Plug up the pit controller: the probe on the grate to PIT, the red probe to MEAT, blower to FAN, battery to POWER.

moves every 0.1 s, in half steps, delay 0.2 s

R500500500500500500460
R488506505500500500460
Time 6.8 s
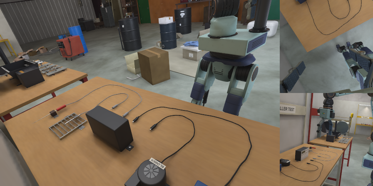C530 R596526368500600499442501581138e606437454

R471518512499500502460
R450530519496498503460
R432538524496496504460
R421544527494496508460
R418548530494496508460
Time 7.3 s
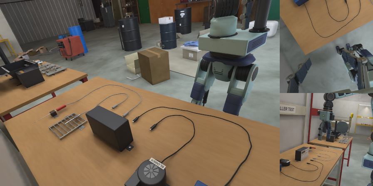C530 R586532372498600497440501580091e604437456

R416550534494496508460
R414550533494496508463
R415548531493496510500
R415550531493496510500
R415550531494496508500
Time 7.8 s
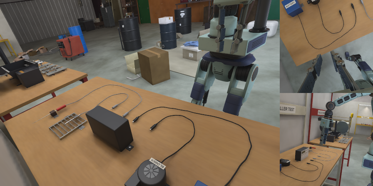C530 R563545380491599491437502578024e601436458

R415550531494494508500
R416550534494494508500
R416548534492496507500
R415548531491496509500
R415550531493496510500
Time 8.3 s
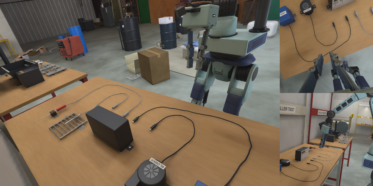C530 R537560390484597483433502575024e593438456

R415550531494496508500
R415550531494496508500
R414550533494496508500
R415546531493496510500
R412546532493496510500
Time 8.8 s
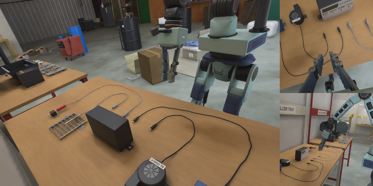C530 R515573397479595477431502572024e577444453

R414546533492496507500
R414544533492496507500
R412542532493496510500
R410542531493496510500
R410540531492496507500
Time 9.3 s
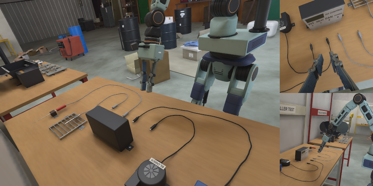C530 R489586407472591469427501569024e556454460

R411536534492496507500
R409534535495496506500
R411532534497498505500
R418528530
R434522525
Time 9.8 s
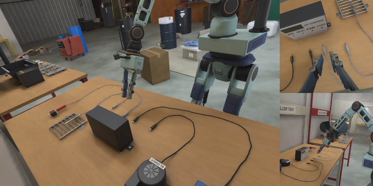C530 R466595416469588465425500567024e538469473

R451516518
R470510512
hold
hold
hold
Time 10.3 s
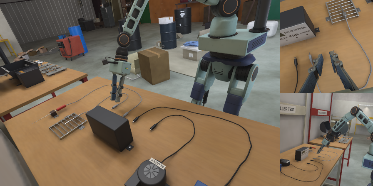C530 R454599420468588464425500567024e532477476

hold
R493512510
R486526520
R483536525
R483536525
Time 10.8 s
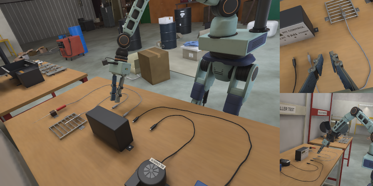C530 R453603423468588464426500567024e531480477

R489536517
R494532508
R498526504
R502518501
R500508500
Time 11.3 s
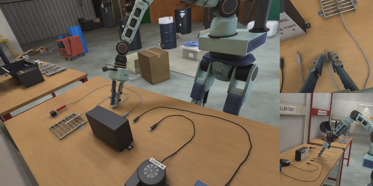C530 R451611426468588464426500567024e527487480

hold
hold
R501504498500500500490
R501504498500500500490
R500504500500500500490
R499502502500500500485
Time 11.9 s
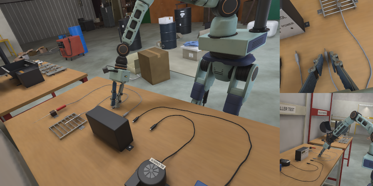C530 R451611426468588464426500567019e527488480

hold
R500502500
hold
hold
R501492498
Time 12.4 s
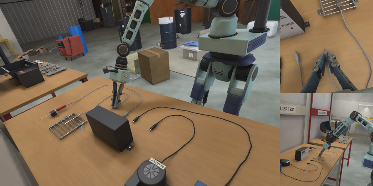C530 R451612426468588464426500567011e527488481

R504472493
R511450483
R520436470
R531448453
R544470430
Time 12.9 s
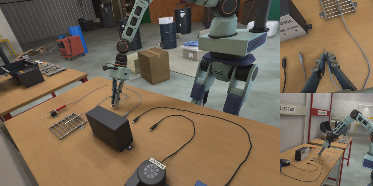C530 R453603422468588464426500567011e530480478

R554492420
R556500416
R556500416
R554498415
R555500418
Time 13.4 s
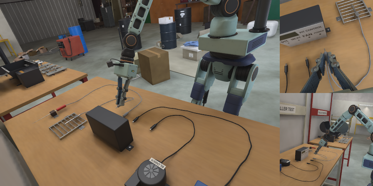C530 R467599401468588464426500567011e537473462

R555500418
R548502423
R534506428
R515512445
R497514462
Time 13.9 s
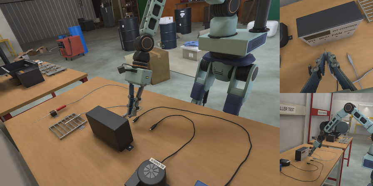C530 R480599381468588464426500567011e546472443

R490512479
R495506493
hold
hold
hold
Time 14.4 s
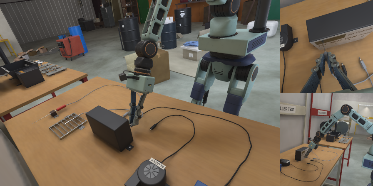C530 R480602374468588464426500567011e546476439

R496500494
R494502490
R492502489
R490500488
R492500489
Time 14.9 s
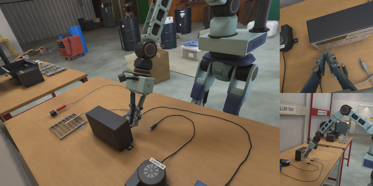C530 R478602372468588464426500567011e546477438

R492500489
R490498488499498502500
R488496487498500504500
R488496487496500503500
R486494484496500504500
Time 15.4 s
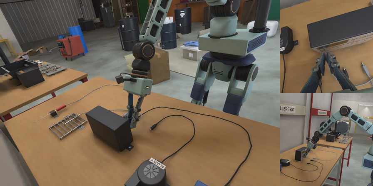C530 R477602370468588464425500567011e546479436

R484494483
R485492481496500504500
R484492483
hold
R484492483495500506500
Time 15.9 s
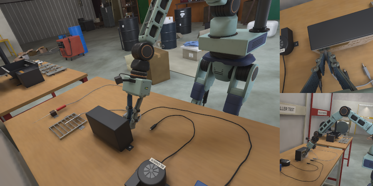C530 R476602370469588464425501566011e545480436

hold
R486492484
R489496490498500504500
R496498496500500500500
R500500500
R503500504
hold
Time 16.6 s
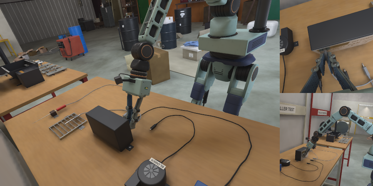C530 R476602370469588464425501566011e546480436

hold
R503500504501500498514
hold
hold
hold
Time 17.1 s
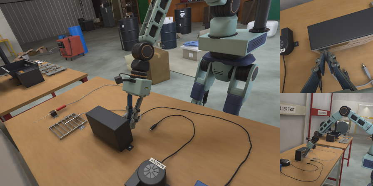C530 R476602370469588464425501566017e545479437

hold
hold
R504478509
R505460521500498500500
R493464550500496500500
R479484577500496500500
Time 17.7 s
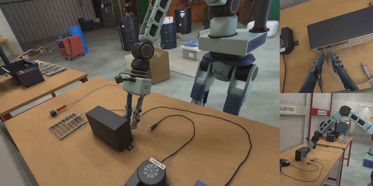C530 R477599371469588464425501566025e547475439

R468496594500494500500
R468504598500492500500
R468516589500492500500
R471528579500492500500
R481532555500494500500
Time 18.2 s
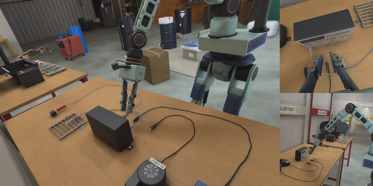C530 R471596394470588462422500562025e538473460

R487530538500496500500
R495518515
R497508505
R500500500
hold
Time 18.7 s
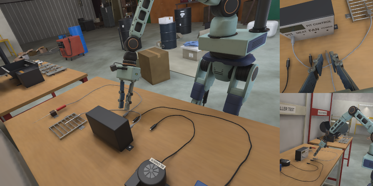C530 R466603405472588461419500559025e533477469

R500502500
R501516498
R501530498500498500500
R500536500
R500530500
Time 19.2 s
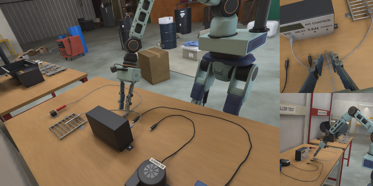C530 R466607405472588461419500558025e532480469

R503524499
R501516498
R500508500
hold
hold
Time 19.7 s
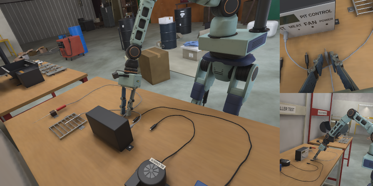C530 R467611405472588461419500558025e530484469

R500504500500500500490
R500504500500500500490
R499504502501500498490
R499502502501500498484
R500502500500500500500
hold
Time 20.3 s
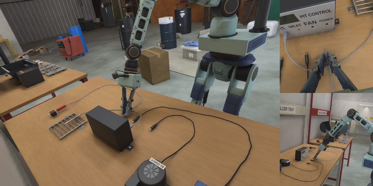C530 R466612405473588461419500558012e530484469

hold
R500502500
R501490498
R503470495500502500500
R505444487500504500500
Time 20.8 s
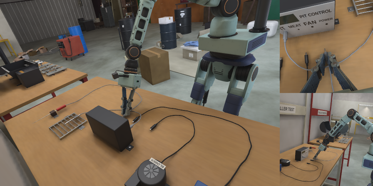C530 R467611405472588461419500558011e530483469

R509428478500506500500
R515434456500508500500
R526462430500508500500
R525492419502508501500
R514514424502508501500
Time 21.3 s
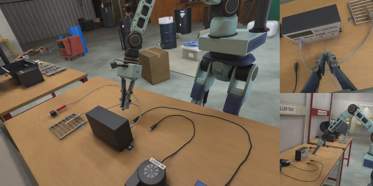C530 R471596393470588462422501563011e539472460

R502524443
R493528465
R490520484
hold
hold
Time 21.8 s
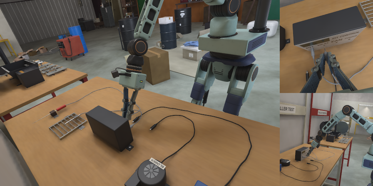C530 R471602381469588464424500565011e541478446

R500500500
hold
R497500496
R496500494500502500500
R493500492e505504485
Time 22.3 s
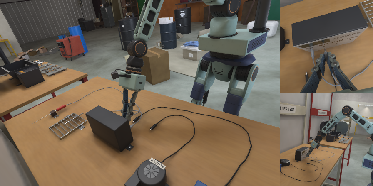C530 R471602381469588464424500565011e540478446

R492502489
R490500488
R491500491
R491498491
R488496487496500503500
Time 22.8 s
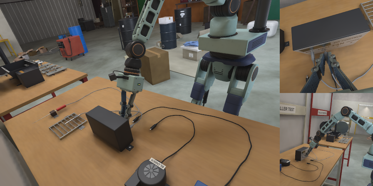C530 R469602379469588464425500566011e541480443

R486496484496500504500
R488494485
R485494481496500504500
R482492478
R480492477495500506500
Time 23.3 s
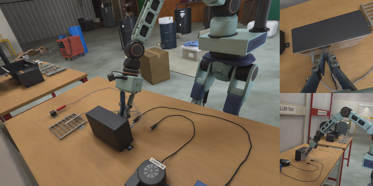C530 R468602378469588464425500566011e540481442

hold
hold
R491496491496500503500
R496498496500500500500
R500500500
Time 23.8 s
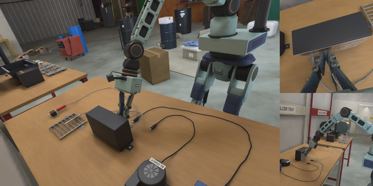C530 R467602377469588464425500566011e540482442

R503500504
hold
hold
R503500504501500498514
hold
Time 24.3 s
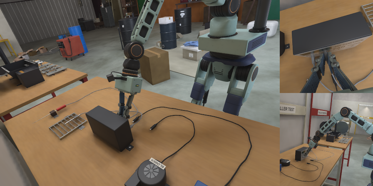C530 R467602377468588463425500566011e540481442

hold
hold
hold
hold
R507482504
R516464508
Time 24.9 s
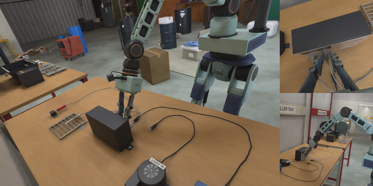C530 R468602378469588464425501566025e540481443

R541462507500502500500
R568478503500504500500
R588494495500504500500
R590504494500504500500
R581518494500504500500
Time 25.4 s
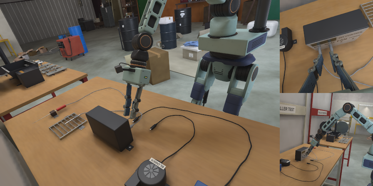C530 R482595379468588464426500567025e549470442

R572530496502504501500
R550532494503504499500
R533528497501502498500
R516518499
R504506500
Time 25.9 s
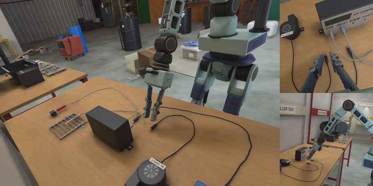C530 R498602377466588466429500570025e556468436

hold
hold
R500516500
R503532499
R503536499
R501532498
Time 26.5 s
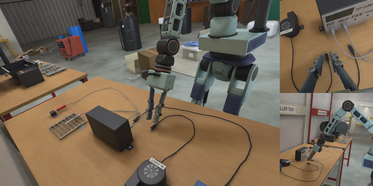C530 R499606377467588466428500570025e554470435

R500524500500498500500
R502518501
hold
hold
R503504499500500500490
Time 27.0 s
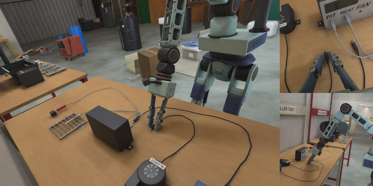C530 R499612377467588465428500569025e551474434

R503504499500500500490
R500504500500500500477
hold
hold
hold
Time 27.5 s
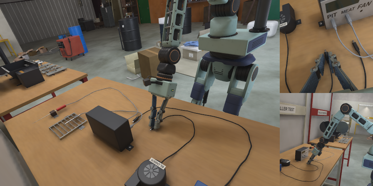C530 R500612377467587465428500569012e551474434

R499498502
R496480504
R489454504
R478430509
R461424516501498498500
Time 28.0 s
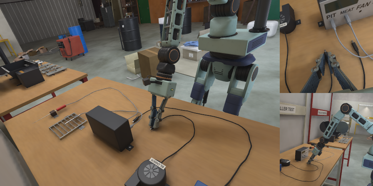C530 R499607377467587465428500569011e552471436

R434446529
R411480538500498500500
R401498542500496500500
R401502542
R410510531499498502500
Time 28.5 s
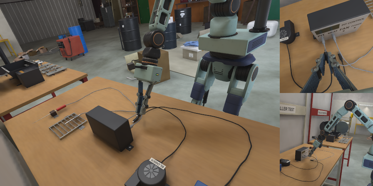C530 R482596384468588465427500568011e546469448

R422522517499498502500
R449528499
R472526488
R490516488
hold
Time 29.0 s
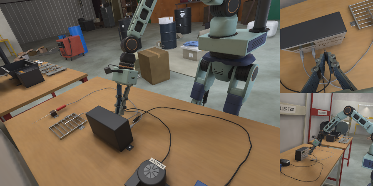C530 R462601389469588464425500566011e536480452

hold
hold
R497500496
R494500490
R492500489
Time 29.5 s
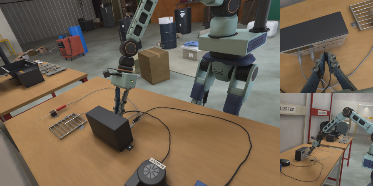C530 R461602388468588464425500566011e536481451

R492500489
R494498490
R492498489499500502500
R490496488496500503500
R488496487
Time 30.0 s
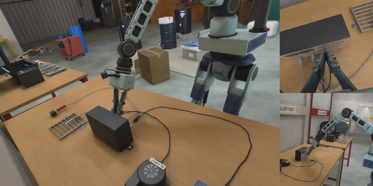C530 R460602386469588465425500567011e536483449

R486494484496500504500
R484494483
R483494480495500506500
R481492479
R484492483
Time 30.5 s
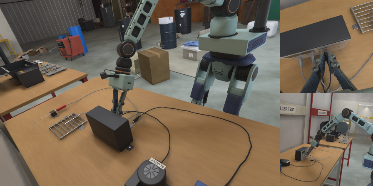C530 R459602385468588464425500567011e535484449

hold
hold
R491496491496500503500
R497500496500500500500
R500500500
R503500504
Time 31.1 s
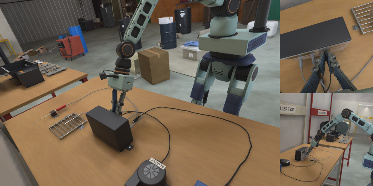C530 R459602385469588464425501566011e535484449

hold
hold
R503500504500500500514
hold
hold
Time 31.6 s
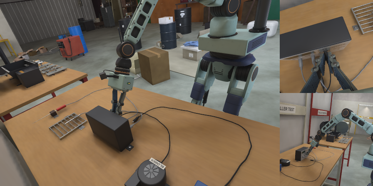C530 R459602385468588464425500566011e535484449

hold
hold
hold
R506482505
R519464512
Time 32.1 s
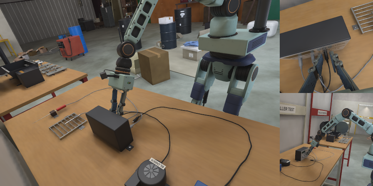C530 R459602385468588464425501566025e535484450

R544464520500498500500
R566484524501496498500
R571510524501496498500
R565528522500496500500
R550534516500496500500
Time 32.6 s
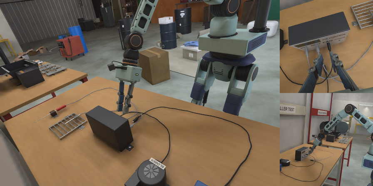C530 R474598391469588463424500565025e540472454

R535530511500496500500
R518518505
hold
hold
hold
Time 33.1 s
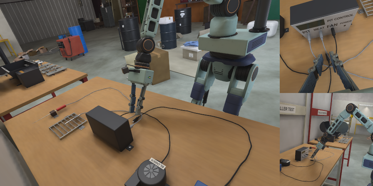C530 R480603393469587462422500563025e540472456

R513494518501506498500
R533490537501514498500
R551496550500518500500
R554510552500518500500
R539532538500514500500
R518548518502508501500
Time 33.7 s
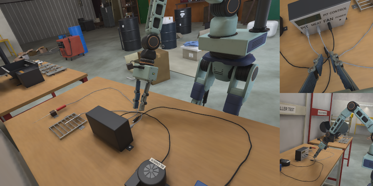C530 R489603403466588466430500572025e544466458

R506546505503504499500
R502532501
hold
R500504500
hold
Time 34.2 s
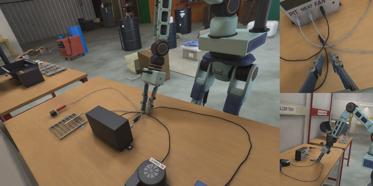C530 R492612405464588468433500575025e541471455

hold
R500504500500500500475
hold
hold
hold
hold
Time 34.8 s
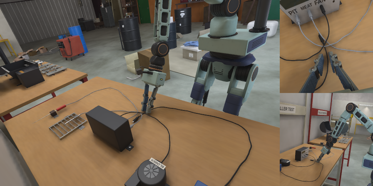C530 R492612405464588468433500575008e541471455

hold
R504498504
R515494514
R529496528e497488532
R537498537e495488540
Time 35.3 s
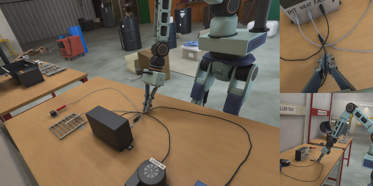C530 R493612406464588468433500575001e541470456

R542498541e499486538
R544498542e502488532
R537502534e499494524
R526502524e498496517
R515502514e499498511
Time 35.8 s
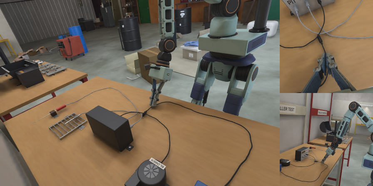C530 R504611417464588468434500575001e541467465

R505502507e500500504
hold
R500500500
hold
hold
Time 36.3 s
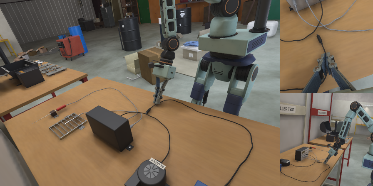C530 R506612419464588468433500575001e541467467

hold
R500500500500500500523
hold
hold
hold
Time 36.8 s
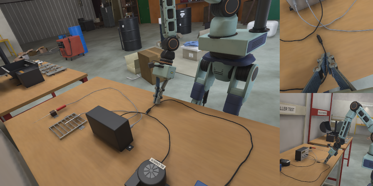C530 R506612419464588468433500575009e541467467

hold
R491494491500492500500
R479486476500484500500
R466480461498478499500
R461480449498474499500
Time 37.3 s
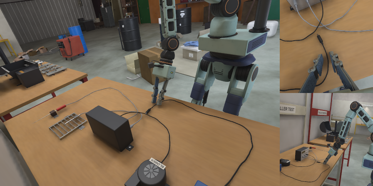C530 R505611418466588467431500572025e541466467

R461486453500478500500
R468494461500482500500
R481498475
R493500492500496500500
hold
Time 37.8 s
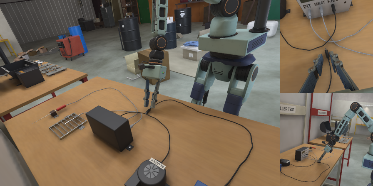C530 R495607406473588461418500557025e539469468

hold
R498514504
R498524504499500502500
R498524504
R499518502
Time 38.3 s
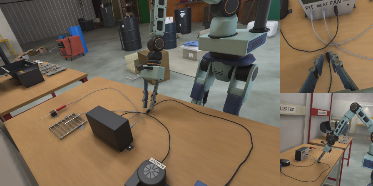C530 R495610406473588461417500556025e537471468

hold
hold
R500504500500500500490
R500504500500500500490
R500504500500500500490
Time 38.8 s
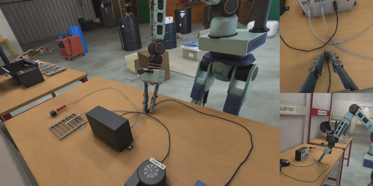C530 R495612406473588460417500556025e536473468

R500502500500500500485
hold
hold
hold
hold
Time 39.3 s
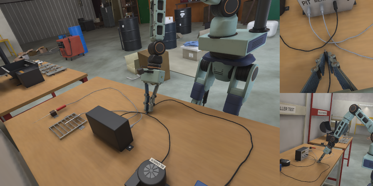C530 R495612406473588460417500556011e536473469

R500498500
R499482502
R495460502
R487438503500504500500
R477428502500506500500
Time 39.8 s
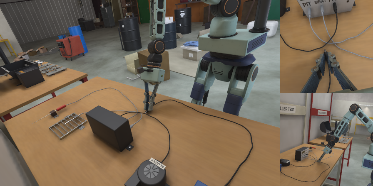C530 R494608407473588460417500556011e538470469

R449444494500506500500
R420470486500508500500
R404492481501508498500
R401498479500508500500
R403502478499508502500
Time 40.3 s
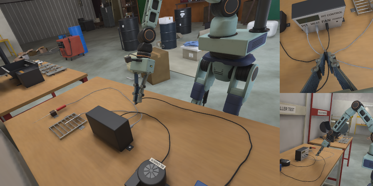C530 R478596404471588462421500561011e541467468

R408504478499508502500
R421514478499508502500
R438524476
R462528478
R479524483501502503500
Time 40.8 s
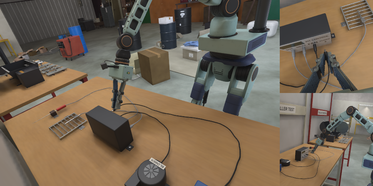C530 R455600398469588464425501566011e533481461

R493512492
R499502497
hold
hold
R497500496
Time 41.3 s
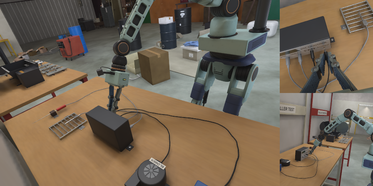C530 R453602396468588464426500567011e532484458

R494500490
R492500489
R491500491
R491500491
R491498491497500501500
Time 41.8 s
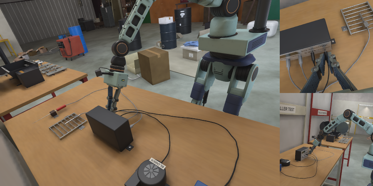C530 R452602394468588465426500567011e531486457

R490496488496500503500
R488496487
R486494484
R484494483496500504500
R484494483495500506500
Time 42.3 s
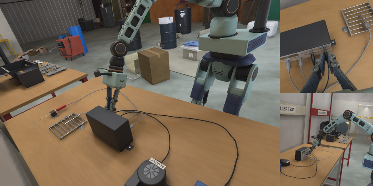C530 R450602393469588464426501567011e531488456

R484492483
hold
hold
R489496490496500503500
R497500496499500502500
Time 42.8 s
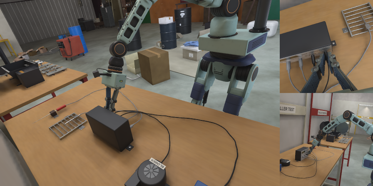C530 R450602393469588464425501567011e531488456

R500500500500500500500
R503500504
hold
hold
R503500504500500500514
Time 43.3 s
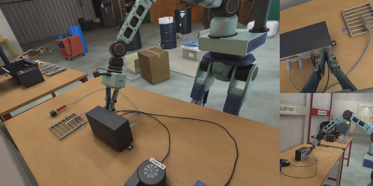C530 R450602393469588464425501566011e531488457

hold
hold
hold
hold
hold
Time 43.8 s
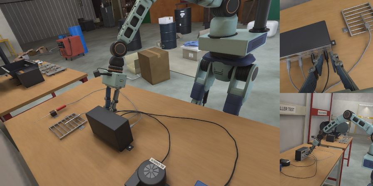C530 R451602393469588464425501566025e531487457

R502484501500500500505
R504466504
R510446512
R514438516
R517438520
R520444522
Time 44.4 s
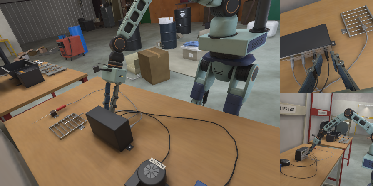C530 R452592396468588464425501567030e534479460

R518454518
R513466513
R505484507
R501496503
hold
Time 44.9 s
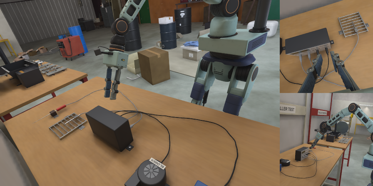C530 R457581400468588464425501566030e539470464

hold
hold
hold
hold
hold
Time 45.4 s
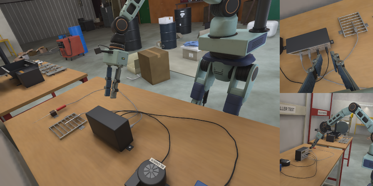C530 R456581400469588464425501566030e539470464

hold
hold
hold
hold
hold
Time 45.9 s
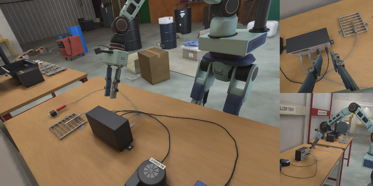C530 R456581400469588464425501566030e539470464

done
